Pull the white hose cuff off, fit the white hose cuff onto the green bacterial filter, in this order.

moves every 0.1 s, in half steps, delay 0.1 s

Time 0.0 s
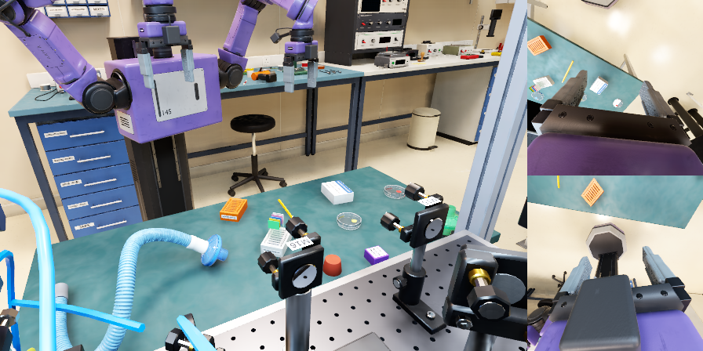C525 R442531448500600500429500430094e359483454 L524546501500600500571500570094e491477577

hold
B501500496
B503500485
B506500469
R499500498 L499500496 B509500453
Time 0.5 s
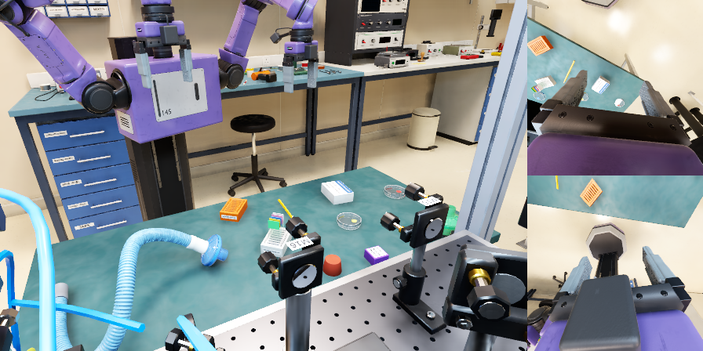C525 R438531446500600500425500434094e356483456 L523546494500600500575500566094e492477573

B512499441
R497500497 B514499431
L499500498 B515499424
B516499421
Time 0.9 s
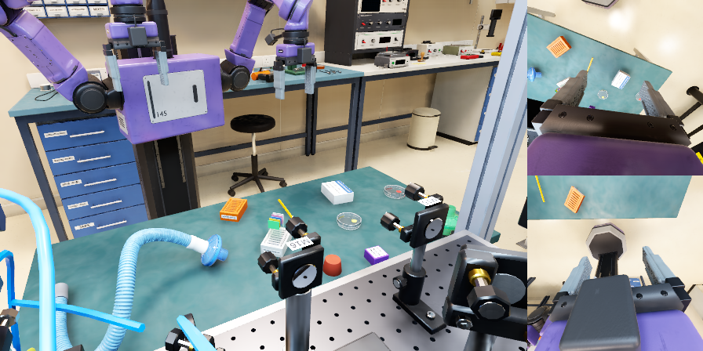C525 R424531438500600500415500447094e343483462 L515546471500600500585500553094e499477552

L498500499 B516499421
R498500499 B515499425
B514499433
R499500502 B512499444
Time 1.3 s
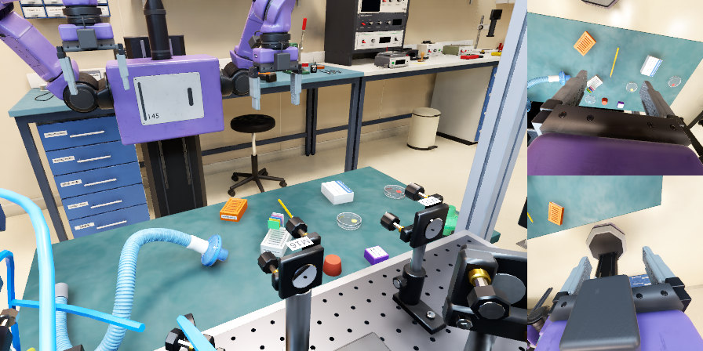C525 R404531431500600500406500466094e330483472 L501547445500600500594500534094e501477528

B509500457
L503500503 B505500471
R503498503
L503498505
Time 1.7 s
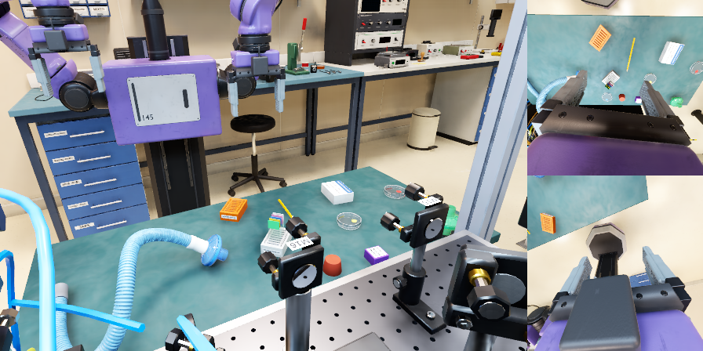C525 R395531430500600500403500474094e326483477 L493547435500600500597500525094e501477517

R504500501
hold
hold
hold
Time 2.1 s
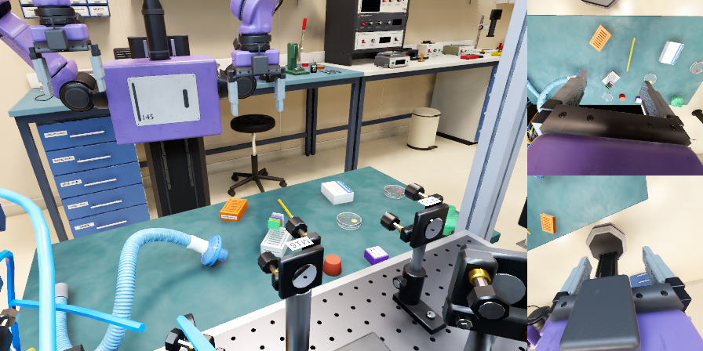C525 R396531430500600500403500474094e326483477 L493546436500600500597500526094e501477518

hold
hold
R517510492498490499462e504508476 L496510491503492503500
R532522480496478501500e509518451 L492520477506482508500
R550536468494464500500e516532424 L489530464509472513500
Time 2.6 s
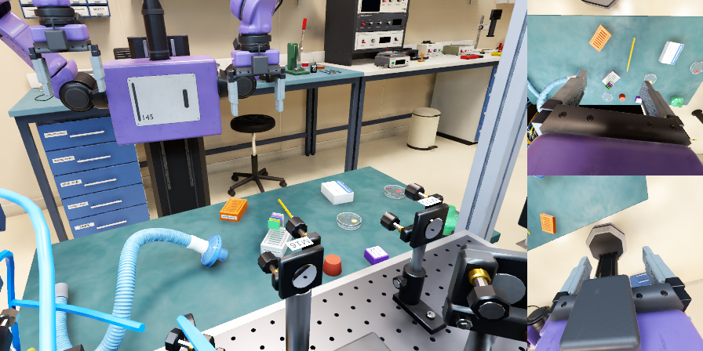C525 R397532430500600499404500472068e327484474 L493547435500600501596500528094e501477516

R558544460494458500500e525534420 L487536455512466516500
R563548457492454500500e533532428 L486540453512462516500
R565546459492454500500e541526438 L483540454514460516500
R567546460490454499500 L481540454512460516500
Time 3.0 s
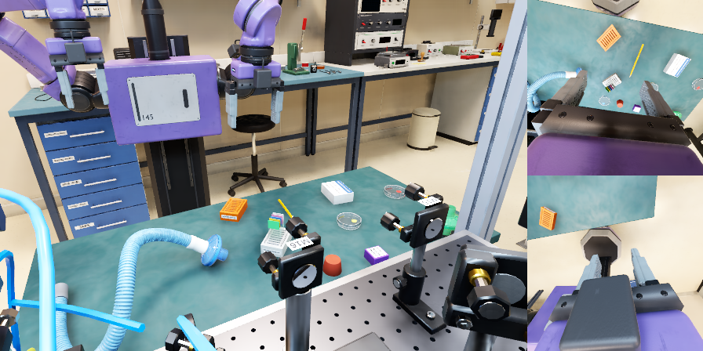C525 R407539423500600496414498450056e332489461 L491553428490599507589505546094e499481505

R567546460492454498500 L481540454512462518500
R567548458492454498500e551518456 L482542452512462518500
R567548458492452498500e551522457 L484540452512462518500
R569548458490452499500e552526458 L484540452512462518500
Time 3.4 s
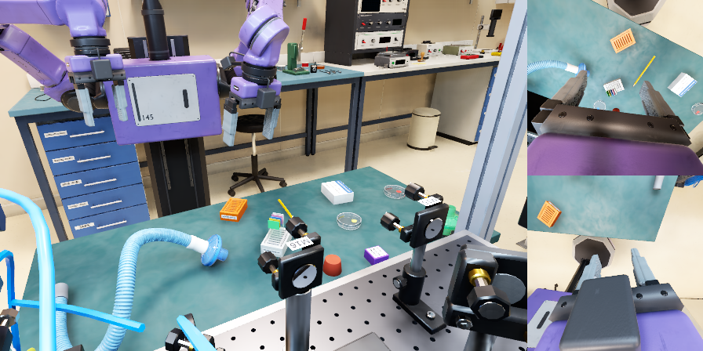C525 R419548415502600492432495426056e341493453 L487561419477597512573509568094e499487494

R569546458490452499500 L484540452512462518500
R569546458490454499500 L482540450512460518500
R567546458490454499500 L482540450512460516500
R567548458490452499500 L482538450514460516500
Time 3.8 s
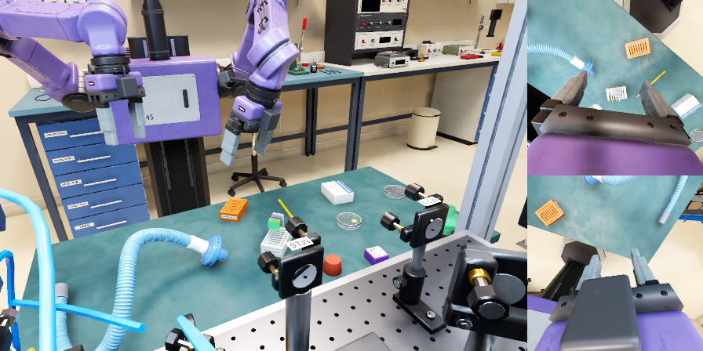C525 R429555409504599488452491413056e350498446 L485567412466593512557510581094e500495485

R567548460490452497500 L484538452514462516500
R567546460490452497500 L483536454512462518500
R567546460490454499500e550550468 L483538456512462518500
R562546461490454499500e547554469 L484536460512460518500
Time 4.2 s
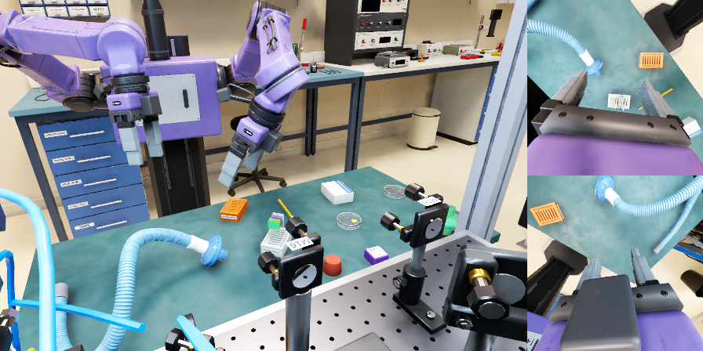C525 R441564401509598485481487403056e358506440 L481574403454588511534507594094e500504478

R559548466492454500500 L483536462512460518500
R554552467492452500500 L482540460512460516500
R552558468490452499500 L478548459512462516500
R547568469490452499500 L475556462512462516500
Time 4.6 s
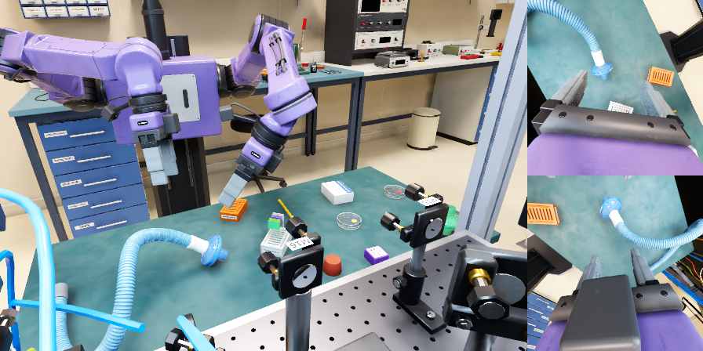C525 R451573396513598483508482402056e366515436 L478581396444582505511501599094e501512473

R543576472490454499500 L475560471512462518500
R531578477492456500500e519560482 L477556479512464516500
R523572483492460498500 L479550486510466515500
R516560488492466498500 L482538489508472510500
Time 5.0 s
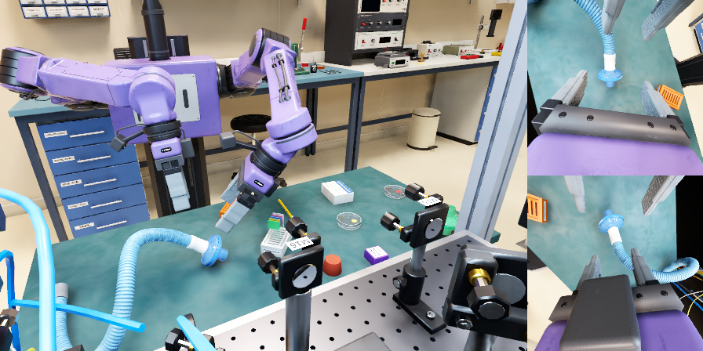C525 R457584392517597483530479407056e370524433 L474589392436577499493495600094e501518471

R511546490494474498500 L487530493506478508500
R505528495496484499500 L491518496503488505500
R503514497498492499500
L498502499499498502500
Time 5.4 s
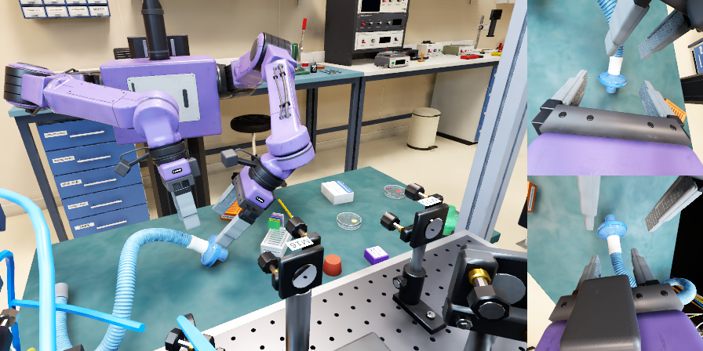C525 R459592391520596483543476413056e371528432 L472594391433574494481490598094e502519470

hold
hold
hold
R505524497 L488526499500500500494
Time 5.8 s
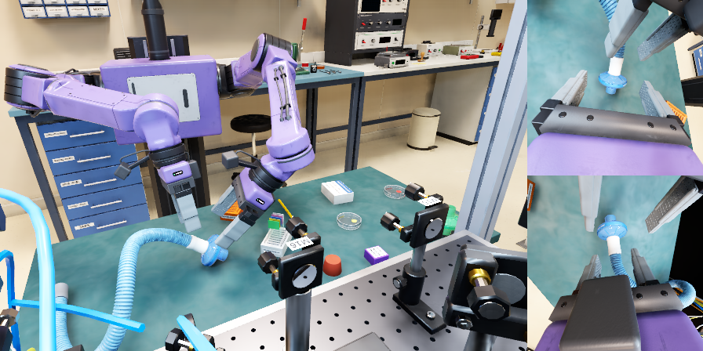C525 R459592390520596483543475413056e371529432 L472594391433574494481490598094e502519470

R508546494 L476550498
R510564492500502500500 L465570499501502498500
R509562490e515536498 L468568498
R506550491e511532499 L471558499
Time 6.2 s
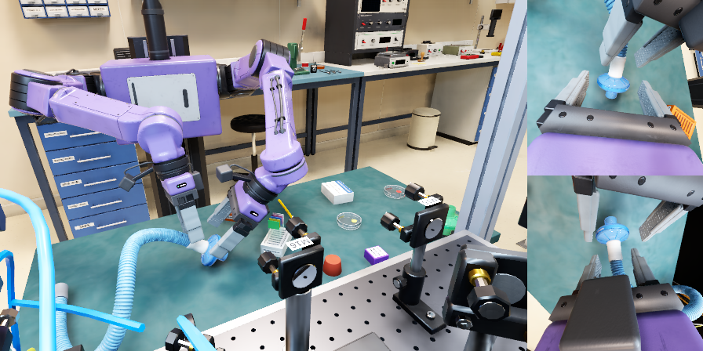C525 R460602389520597483543476413056e373533432 L467605390433574495482490598088e500524468

R505538495e509530498 L477544500
R504522499e504512501 L485526500500500500500
R502512499e502506501
hold
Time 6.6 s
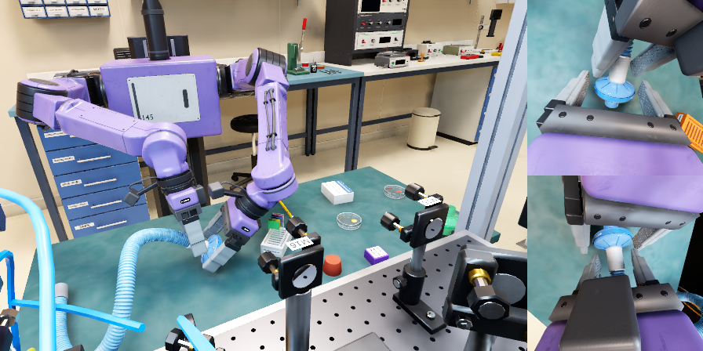C525 R461605388520596482542475413056e375536432 L465609390433574495482490598088e499527467

hold
hold
R500500500500500500460 L500500500500500500460
R500500500500500500460 L500500500500500500460
R500498500500500500460 L500500500500500500460
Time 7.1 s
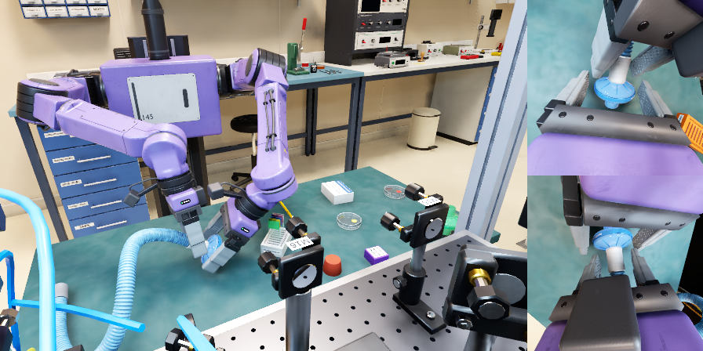C525 R461605388520596482542475413027e375536432 L465609390433574495482490598066e499527467

R501500502500500500490 L500500500500500500490
R501500502500500500490 L500500500500500500490
R499500502500500500490 L500500500500500500490
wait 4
R498496499
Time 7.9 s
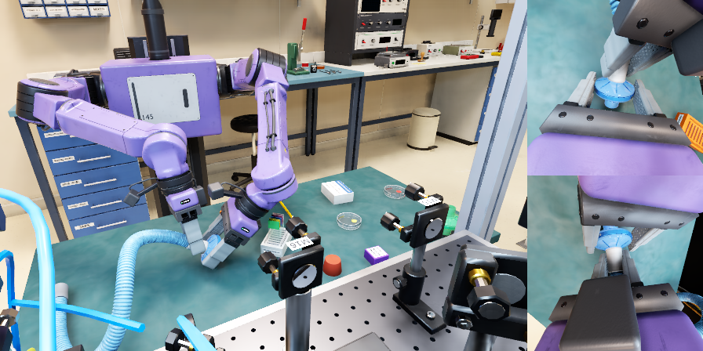C525 R461605388520596482542475413027e375536432 L465609391433574495482490598065e499527467

R492494498
R486490496
R480484497
R477480494
R473476493
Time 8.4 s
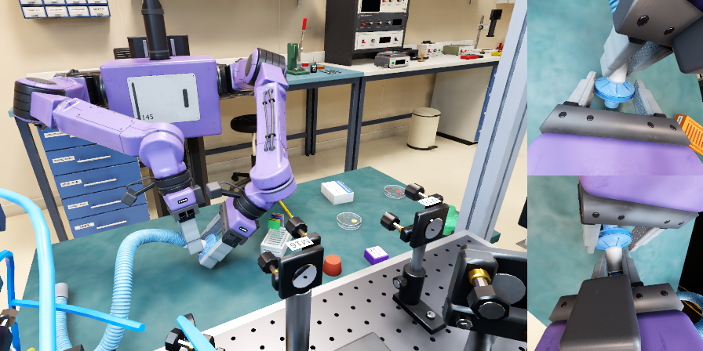C525 R459605388520596482542475413027e373535432 L463609390432573495482490598065e498527467

R471474492
R471474492
R481482495
R488492497
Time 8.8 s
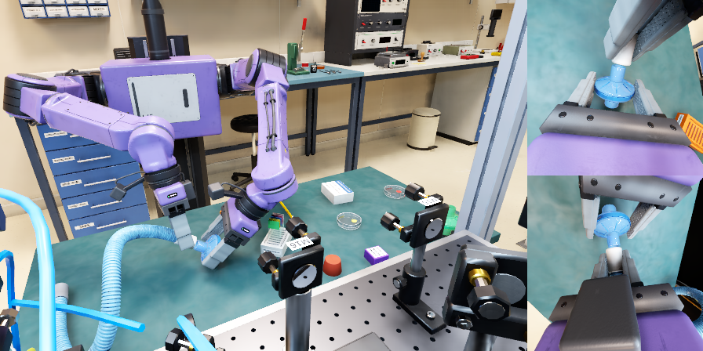C525 R455601387520596482542475413027e369533431 L465609390433574495482490598065e499527467

hold
R498498499
hold
hold
R500500500
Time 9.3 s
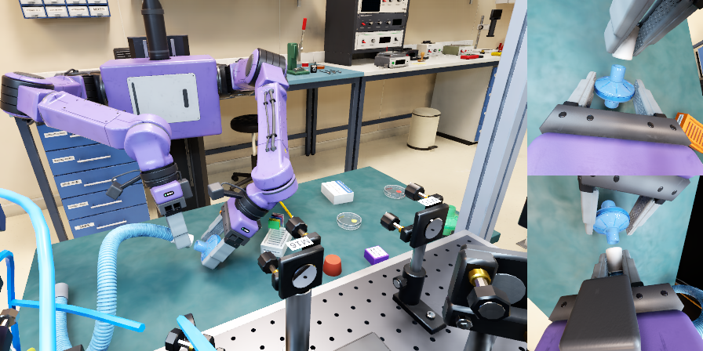C525 R454600387520596482542475413027e368532431 L465609390433574495482490598065e499527467

L500500500500500500514
L500500500500500500511
hold
hold
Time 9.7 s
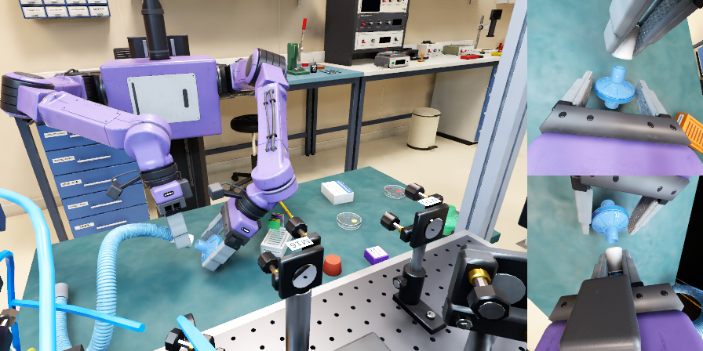C525 R454600387520596482542475413027e368532431 L465610390433574495482490598076e499528467

hold
hold
hold
L514470502500500500517
L531438502
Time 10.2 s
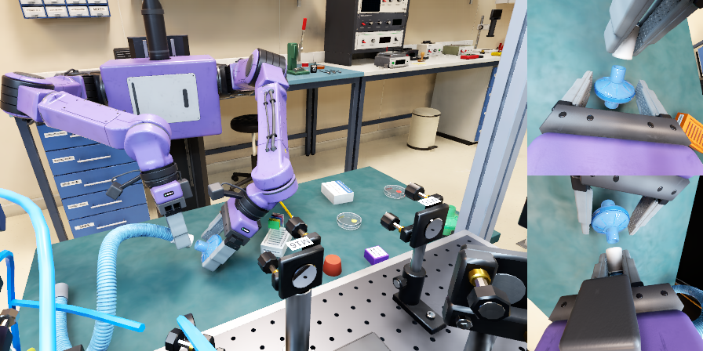C525 R454600387520596482542475413027e368532431 L465609391433574495482490598088e499527467

L550404505500496500500
L566394509498490499500
L583398514496478501500
L599412516493466502500
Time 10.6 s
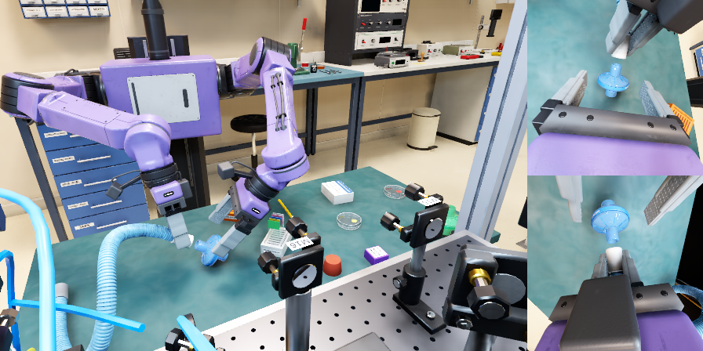C525 R454600387520596482542475413027e368532431 L475593391434574490476491597093e504516472

L610436521491458504500
L618460523491454504500
L624480524491454502500
L630494524491454502500
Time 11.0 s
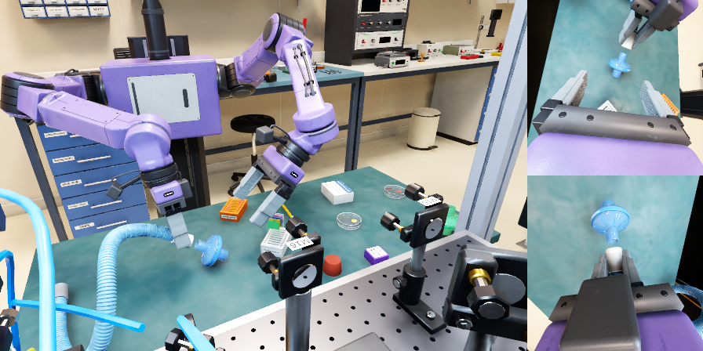C525 R454600387520596482542475413027e368532431 L492584394437572472456495590093e514506485

L636500526491454502500
L637502528491452502500
L639502529489452501500
L639502529489452501500
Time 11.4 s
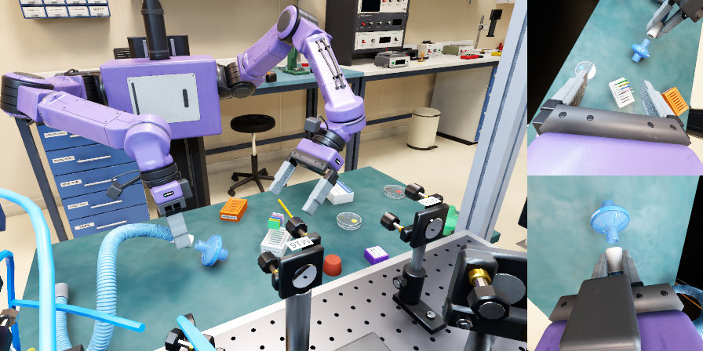C525 R454600387520596482542475413027e368532431 L518584399448569450430500572093e523503496

L639504529489452501500
L639502529491452502500e536506551
L641504529491452502500e533510548
L641502529491452502500e532514544
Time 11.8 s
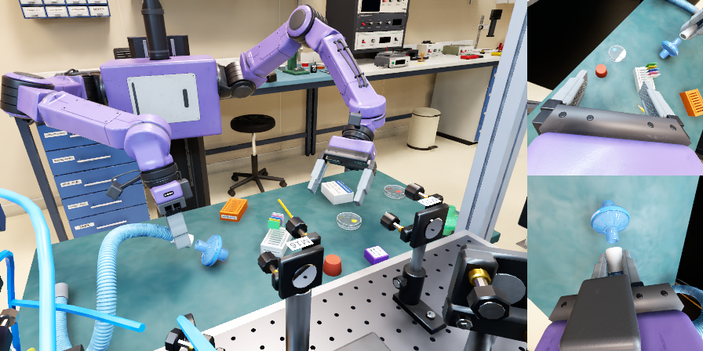C525 R454600387520596482542475413027e368533431 L541584404463565434413502550093e530504505

L643502531489452501500e532518544
L643502531489452501500
L642502533489452501500
L643502531489452501500
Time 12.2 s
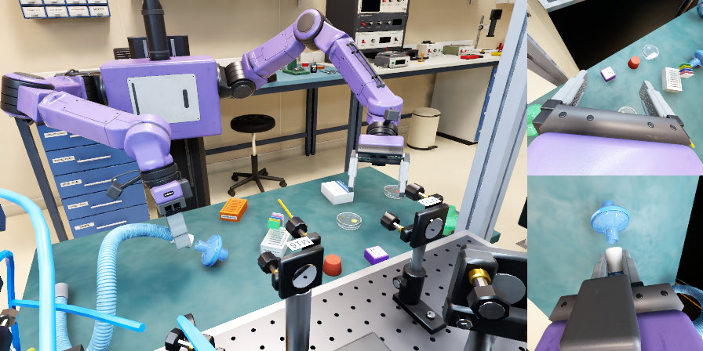C525 R454600387520596482542475413027e368533431 L565585409483560422403503524093e535508512

L642502533489452501500
L644502534489452501500
L638506532491452502500
L629512530491452502500
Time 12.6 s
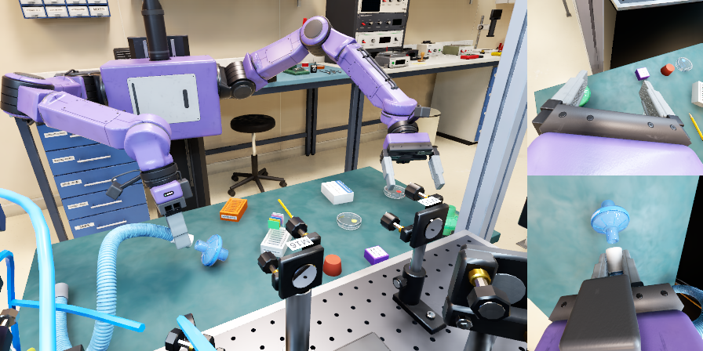C525 R454600387520596482542475413027e368533431 L589585415504555417400502496093e540513516

L618526529491454502500
L607540526491458502500
L587548523492466500500
L564544517494474500500
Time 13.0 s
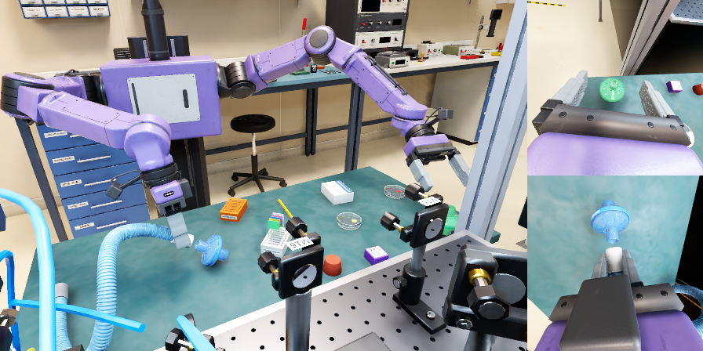C525 R454600387520596482542475413027e368533431 L606590419522552418403500475093e543521517

L537530510496484499500
L517514505
hold
hold
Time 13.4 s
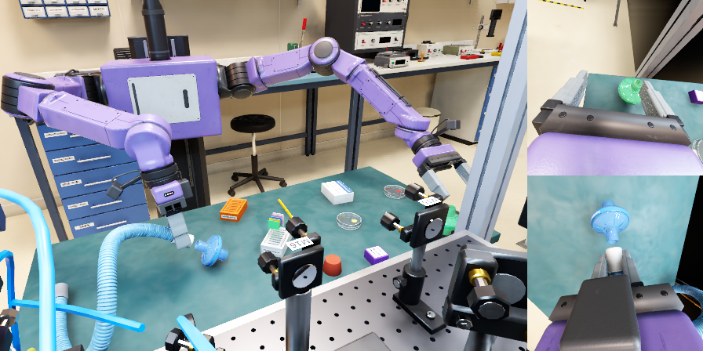C525 R454600387520596482542475413027e368533431 L613595421530550419406500466093e545526517

hold
L470500503500498500494
L440504501
L427522485
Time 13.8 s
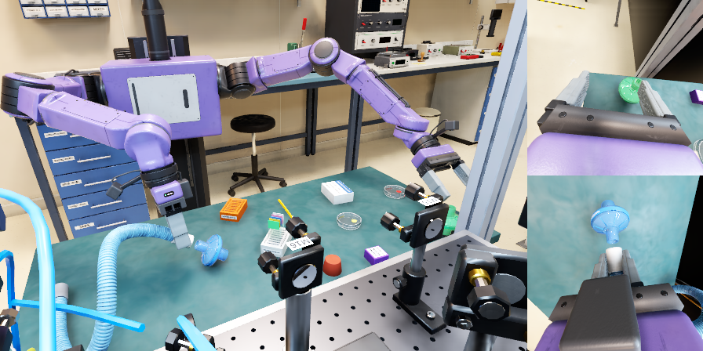C525 R454601387520596482542475413027e368533431 L609595421531550419406500465087e545525521

L438540467
L471558455
L496562451
L511552459
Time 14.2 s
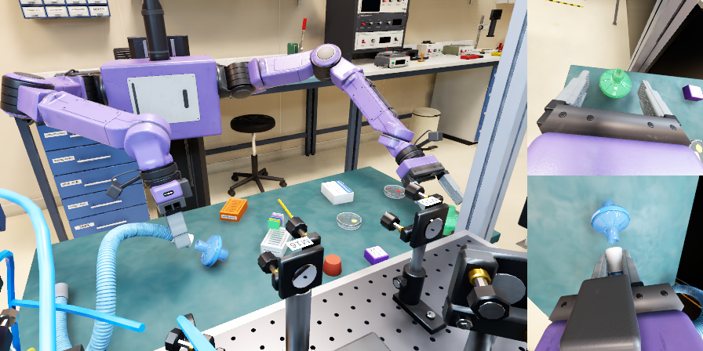C525 R454600387520596482542475413027e368533431 L603604414531550419407500464087e547533521

L510538470
L505520481498500499500
hold
hold
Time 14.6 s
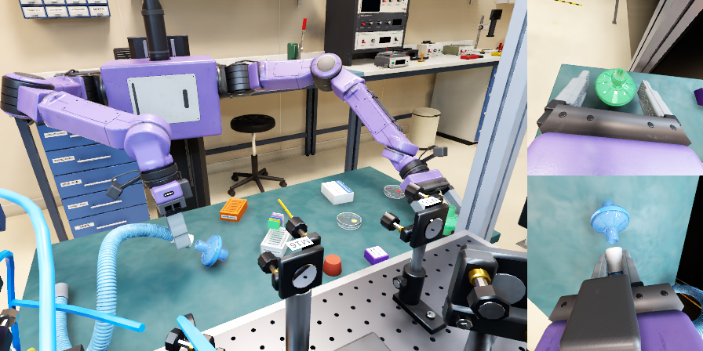C525 R454600387520596482542475413027e368533431 L603608410531550419406500465087e546537515

hold
hold
L499500502500500500460
L500500500500500500460
L500500500500500500460
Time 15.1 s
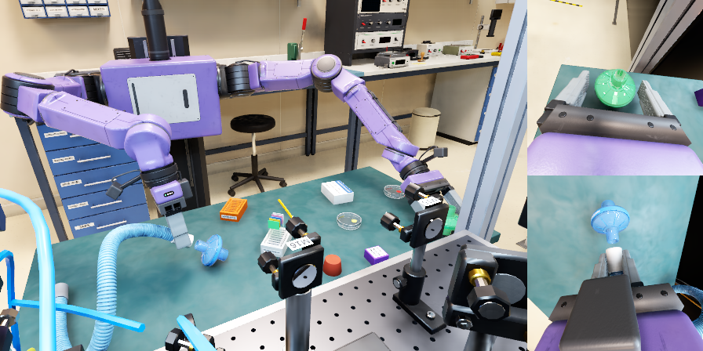C525 R454600387520596482542475413027e368533431 L603608410531550419406500465066e546537515

L500500500500500500490
L500500500500500500490
L499500502500500500490
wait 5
R495494503506506500500 L498466499
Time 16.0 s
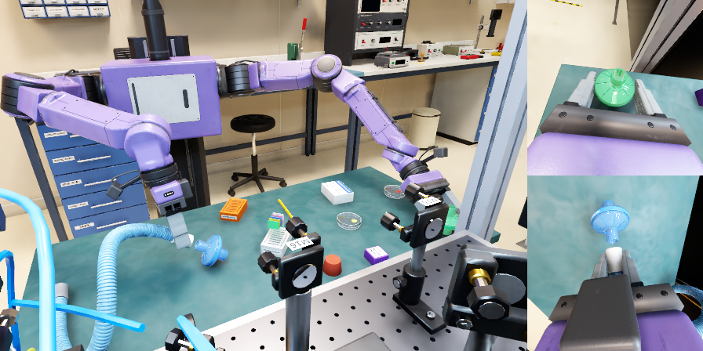C525 R454600387520596482542475413027e368533431 L604608411531550419407500465065e546538515

R490488508514512502500 L494432498501500498500
R484480512520518503500 L480394499502500492500
R479476515526520505500 L463380500504502486500
R479476517528522505500 L442378501503502480500
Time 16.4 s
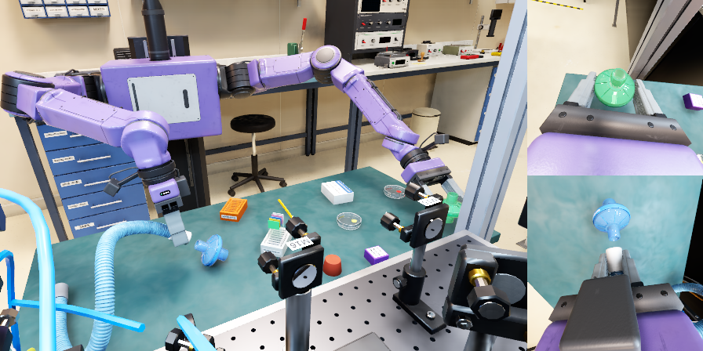C525 R452597389517598492534486407027e368532431 L600592410533549419406505465065e546528519

R479474517530524506500 L425388503504504476500
R478474519530526506500 L400418503505504474500
R478472519529526508500e504500501 L382446500505504474500
R478474519529524508500e506504500 L366474500504502476500
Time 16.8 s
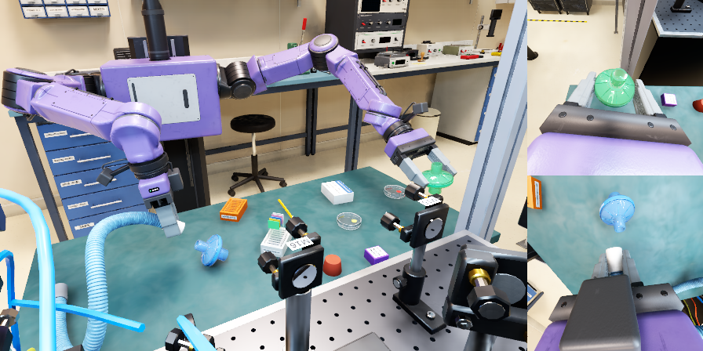C525 R448593392514599506520503402027e369530432 L584579411538546420408519467065e546525532

R481476518531524506500e510502501 L362488499504502476500
R479478515530524506500e508500500 L359498500504502476500
R479478517530524506500e504498501 L359502500502504476500
R479478517530524506500 L359504502504504478500
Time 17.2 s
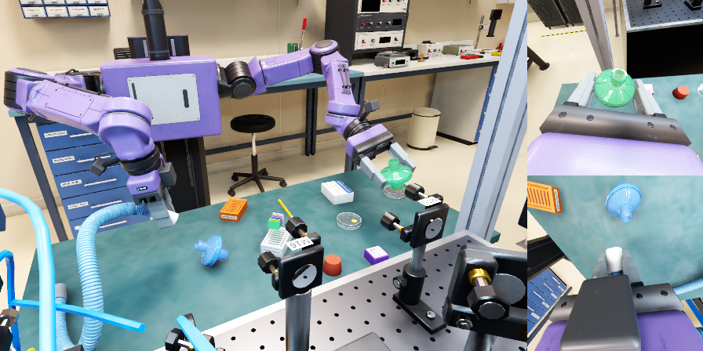C525 R445590394512597520507519402027e370530432 L563578411543543421410531468065e547527534

R479478517530524506500 L359506500504504478500
R481478518530526506500 L359506500504502478500
R481480518530526506500 L359506500504502478500
R481482518531526506500 L359506502504502478500
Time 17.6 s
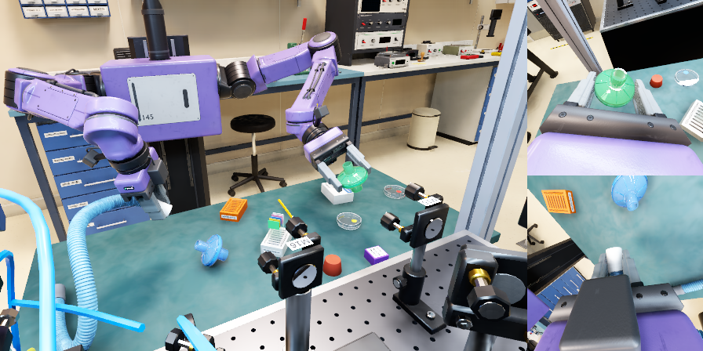C525 R442586397513593534492535407027e370530432 L540579411547539421415543470065e544519523

R481482518531524506500 L361506503504502478500
R481484518531524506500 L361506503504502476500
R481484518530524506500 L361506501504502478500
R481484518530524506500 L359506500506502479500
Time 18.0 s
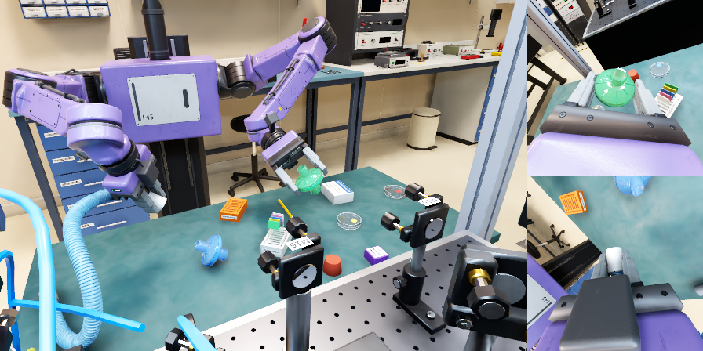C525 R438583401517585550476552418027e369531432 L513580412551533421422556472065e533509504

R481484516530524506500 L359506500506502479500
R483484516528524505500 L359506502506502477500
R484486514526522505500 L361506503504504476500
R486488513522518504500 L361506503504504478500
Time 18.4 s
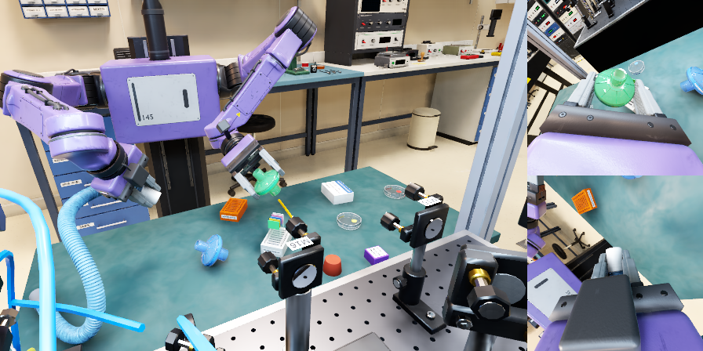C525 R436581403521578559465562430027e366531431 L493581412554529421428565475065e513504485

R489490510520514503500 L359506502504504478500
R492492508514512504500 L359504500504502478500
R495494505512508503500 L359506500504502478500
R497496503506506502500 L363506495504502476500
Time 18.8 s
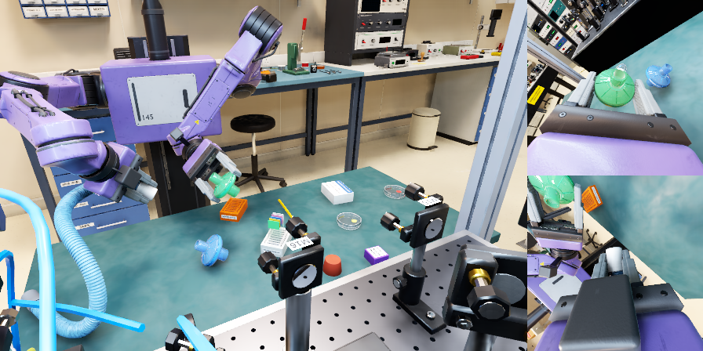C525 R434579404524572565459568439027e365532431 L466582412557523421438575478065e490505474

L369510488504504476500
L399516467
L434522452502502492500
L471522447
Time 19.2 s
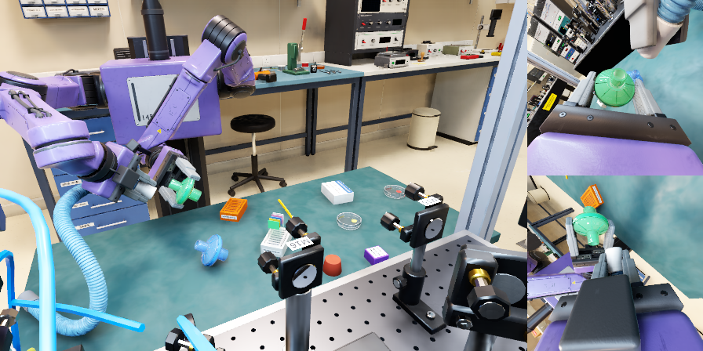C525 R434579404525572565458568440027e364532431 L450584408558519421445581479065e471511469

L491518454
L500510469
hold
hold
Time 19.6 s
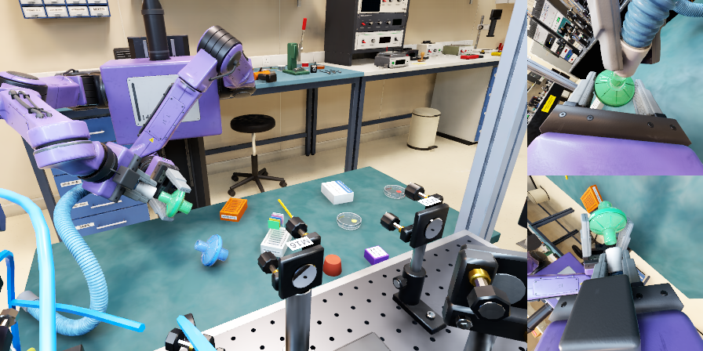C525 R434579404525572565458568440027e364532431 L449587402558519421445581480065e471515467

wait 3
L500500500
hold
hold
R506502502
R510504503502498501500
R512506503
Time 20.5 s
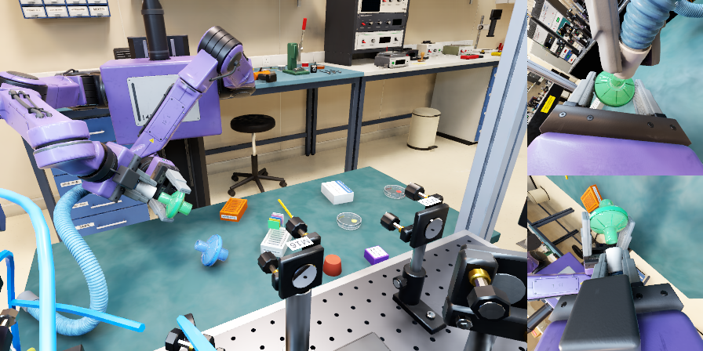C525 R435579404525572565458568440027e365532431 L449587402558519420445581480065e471515467

R512506501
R510506501
R512508501
R512508503
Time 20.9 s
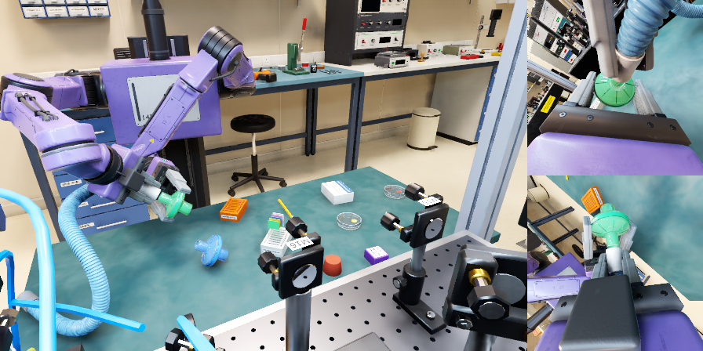C525 R437580405524571566459569440027e368533431 L449587402557519420445581480065e471515467

R512508501
hold
hold
hold
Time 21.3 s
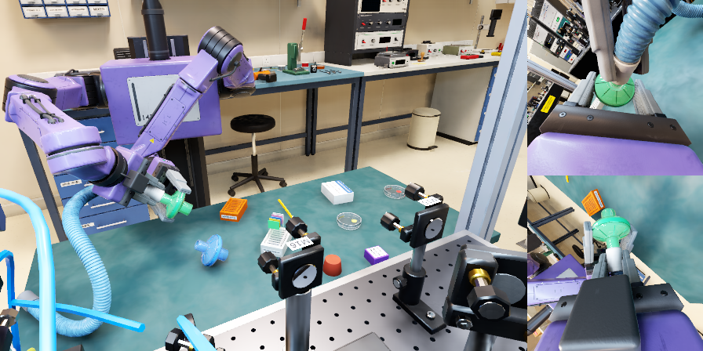C525 R438581405524571566459569440027e369534431 L449587402557519420445581480065e471515467

hold
R508506502
R514510504
R519516505
R521516506
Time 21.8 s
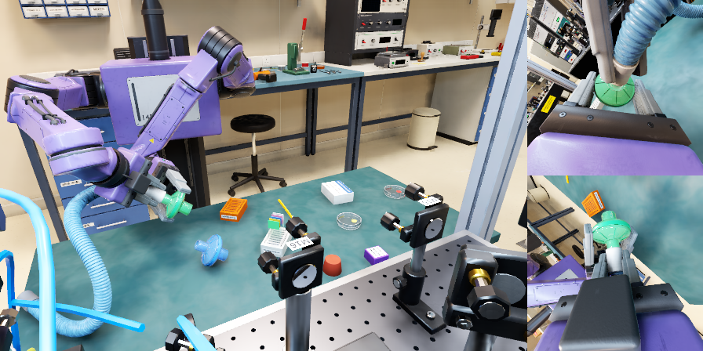C525 R439582405524572566459569440027e371535431 L449587402558519421445581480065e471515467

R521516506
R519514505
R519514505
R517514505 L492494498498502499500
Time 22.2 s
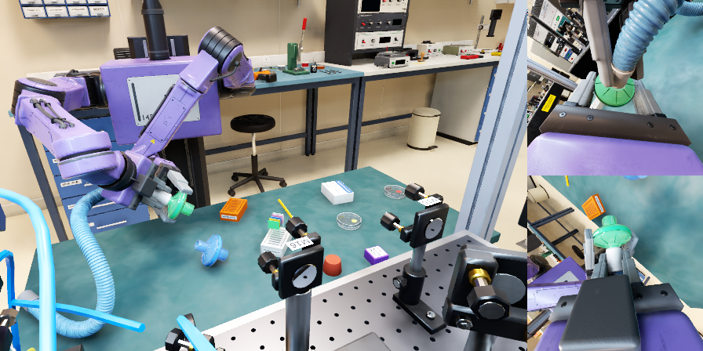C525 R442584405524571566459569440027e374536432 L450588402559520421445581480065e471515467

R515512504 L490492499
hold
R509508504
hold
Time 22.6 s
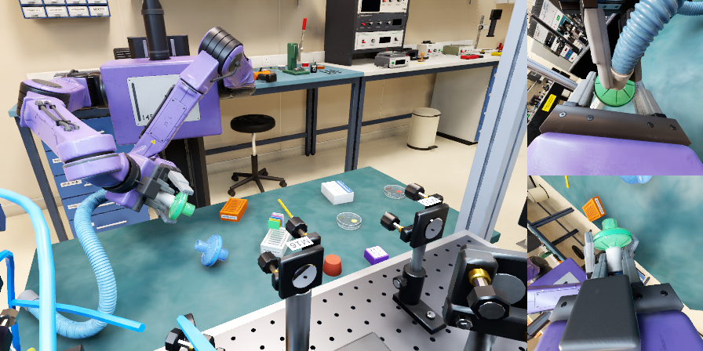C525 R443584405524571566459569440027e375537432 L451588402559520421445581480065e471516467

hold
hold
R501502504
R493496502
R487492503e474494495
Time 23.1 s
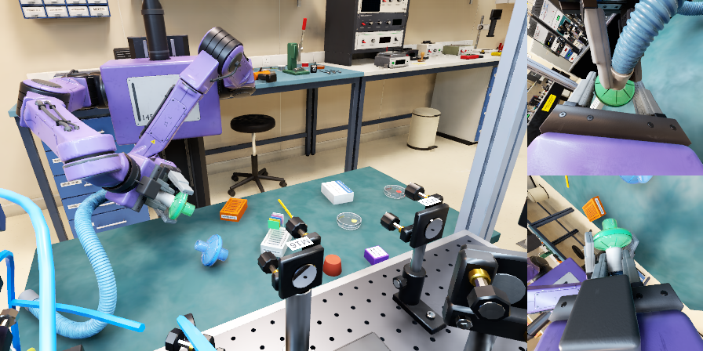C525 R442584405524572566459569440027e374536432 L450588402558520421445581480065e471515467

R485490500e476496498
Re484502498
R492496500500500500500
hold
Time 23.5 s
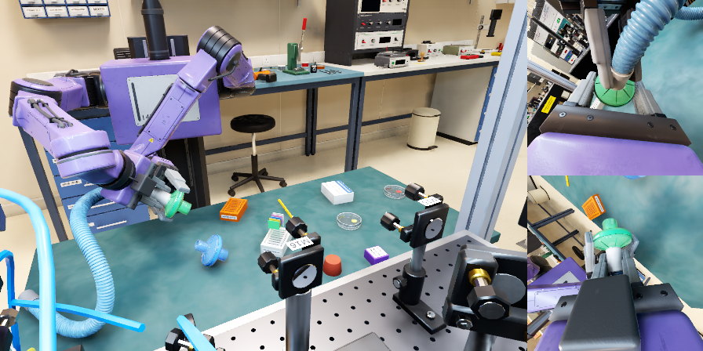C525 R441583405525572565459569440027e371536431 L449587402557519420445581480065e470515467

L504502499
hold
L504502499500498500528
R500500500
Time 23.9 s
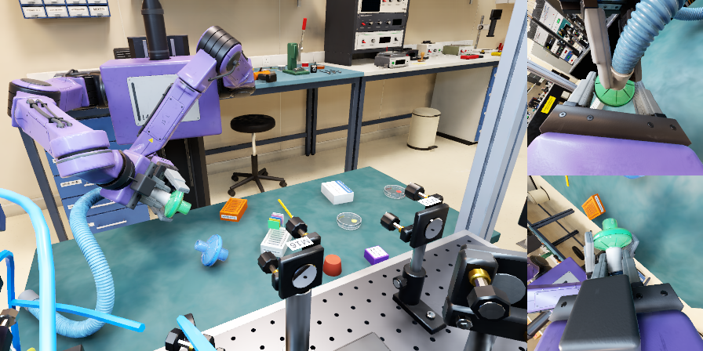C525 R440583405524572565459569440027e371536431 L449587402558519421445581479094e470515467

R506502500
L500500500
R504502501
hold
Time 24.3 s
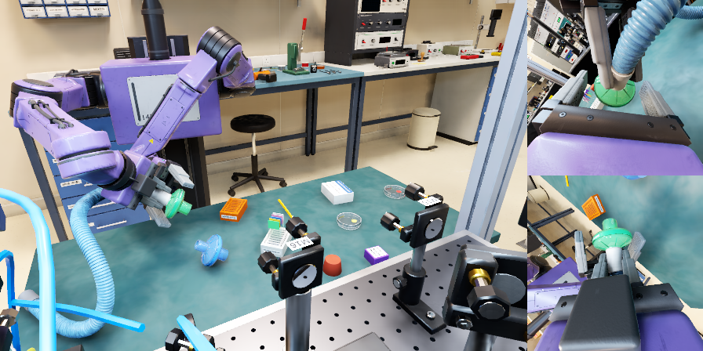C525 R441583405524572565459569440027e372536431 L449587402558519421445581479093e470515467

hold
hold
L484494523
L469488546500502500500
L458474574e482476514
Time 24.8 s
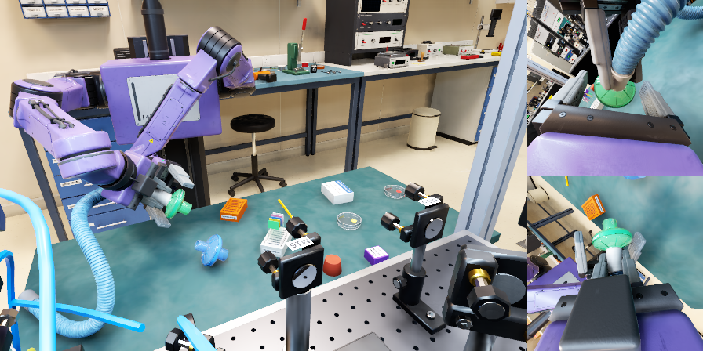C525 R441584405524572565459569440027e372536431 L448587403558519421445581479093e469514468

L462464583
R500504500494492498500 L482456576
R501510498486482496500 L505456559
R499518498479472492500 L520460541
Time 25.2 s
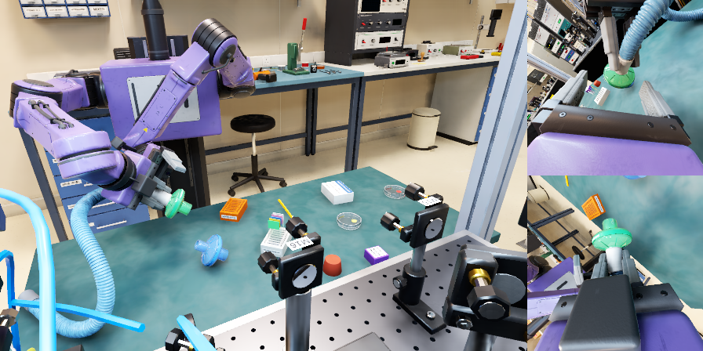C525 R441584405522573564462567437027e372536431 L443580417557519420445581480093e468508471

R499520496475468491500 L521468528
R499522496473464491500 L514480516
R500522494473464491500
R500522494472462490500
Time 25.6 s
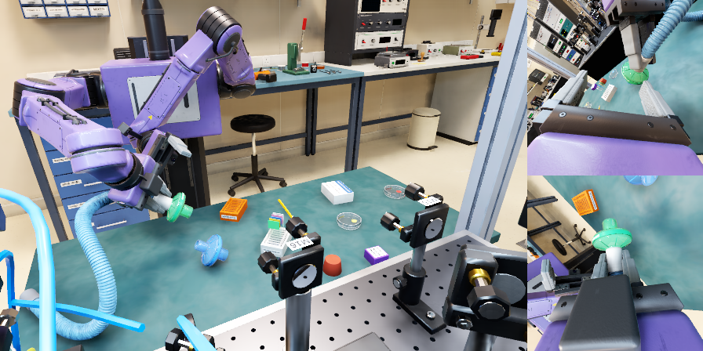C525 R441587405515580558477560423027e373536432 L446576420557519420445581480093e471504473

R500522494472464490500
R500522494472464490500
R500522494472464490500
R500522494473464491500
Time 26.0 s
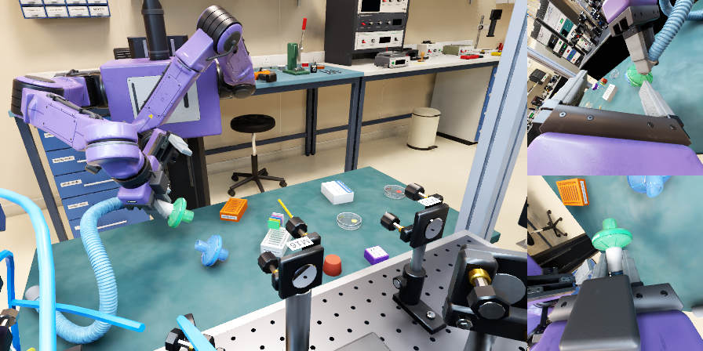C525 R441591403509588547497547412027e372534432 L446576421557519420445581480093e470504473

R502520494472462490500
R502520494472462490500
R502518494472462490500e478498496
R502518492473464491500e478504496
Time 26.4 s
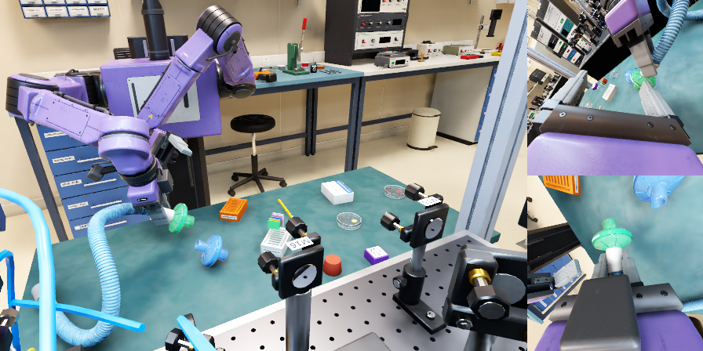C525 R441595402505594533520531407027e369533431 L446576421557519420445581480093e470504473

R502518494473464491500e476504496
R502516492473464491500e476506496
R503516495473466491500e474502497
R503520495477470492500
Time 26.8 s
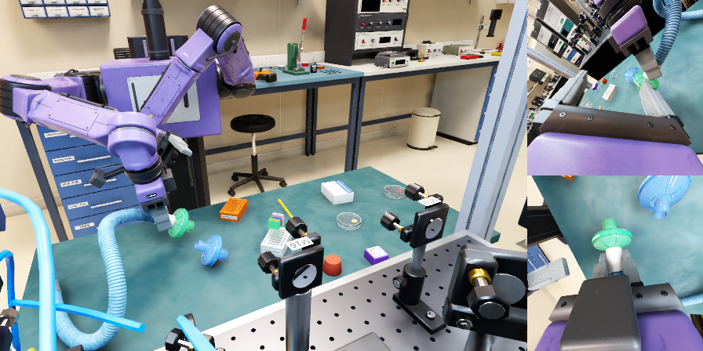C525 R441598401504598519541515410027e365534431 L446576421557519420445581480093e470504473

R503526497481476493500
R503534497487482494500
R501536496490488497500
R501526498
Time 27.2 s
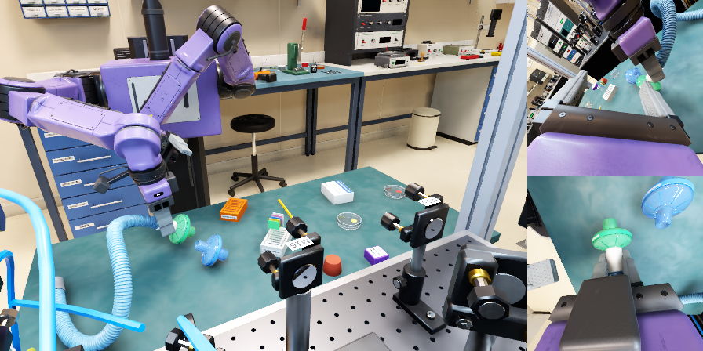C525 R442603400506599508554504416027e363536430 L446576421557519420445581480093e470504473

R500514500
hold
hold
hold
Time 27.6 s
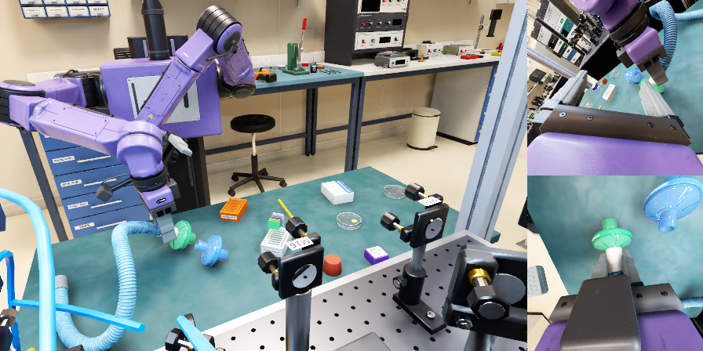C525 R442605400506600507555503417027e363536430 L446576421557519420445581480093e470504473

hold
hold
hold
R500500500500500500540
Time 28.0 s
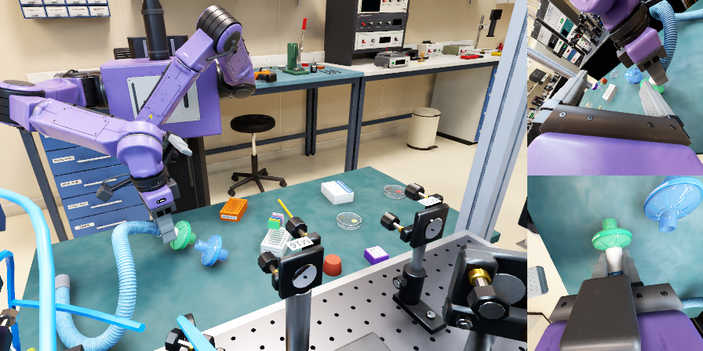C525 R442605400506600507555503416027e363536430 L446576421557519420445581480093e470504473

R500500500500500500540
R500500500500500500540
hold
hold
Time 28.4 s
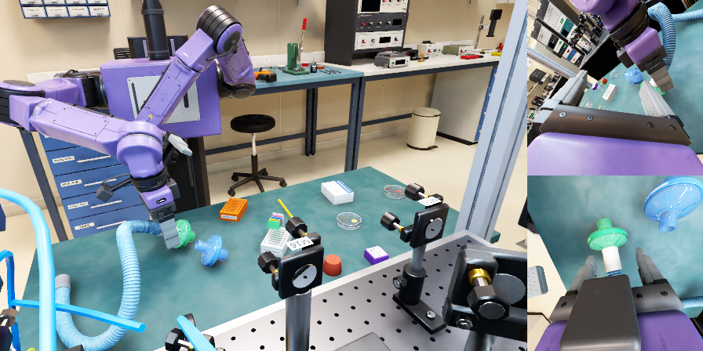C525 R442605400506600507555503416071e363536430 L446576421557519420445581480093e470504473

hold
R499468498
R497434495e495474503
R494396492
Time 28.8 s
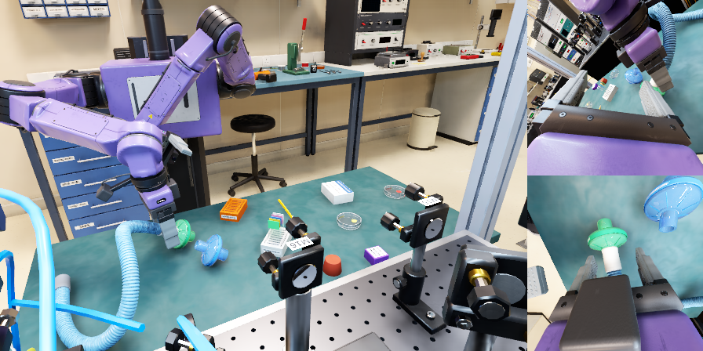C525 R442603400506600507555503416071e363534430 L446576420557519420445581480093e470504473

R493382494501498498500
R492382492
R494396492e499456510
R495430495
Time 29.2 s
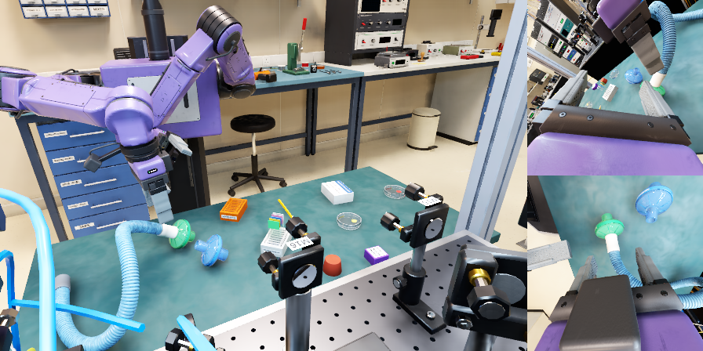C525 R440582399507600507556502417071e362526432 L446576421557519420445581480093e470504473

hold
hold
hold
hold
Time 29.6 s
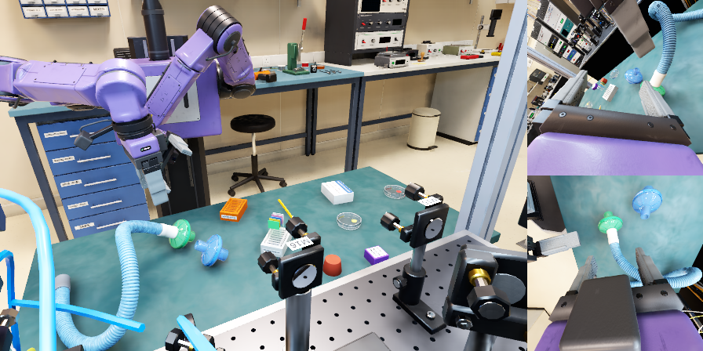C525 R440578398507599508556503417071e362524432 L446576421557519420445581480093e471504473

hold
hold
hold
hold
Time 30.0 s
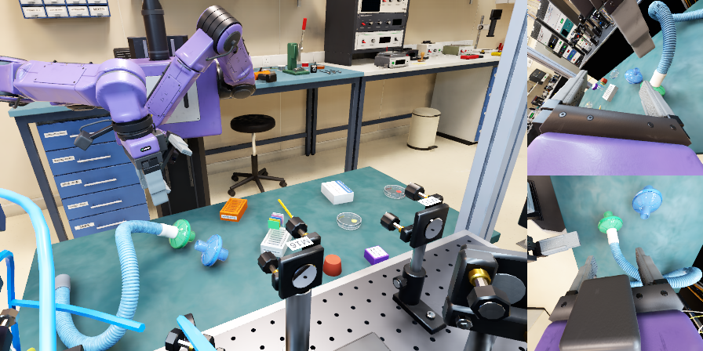C525 R440578398507599508556503417071e362524432 L446576421557519420445581480093e471504473

hold
hold
hold
hold
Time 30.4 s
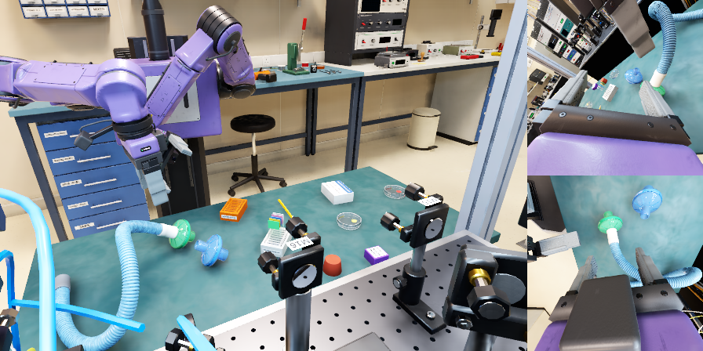C525 R440578398507599508556503417071e362524432 L446576421557519420445581480093e471504473

done
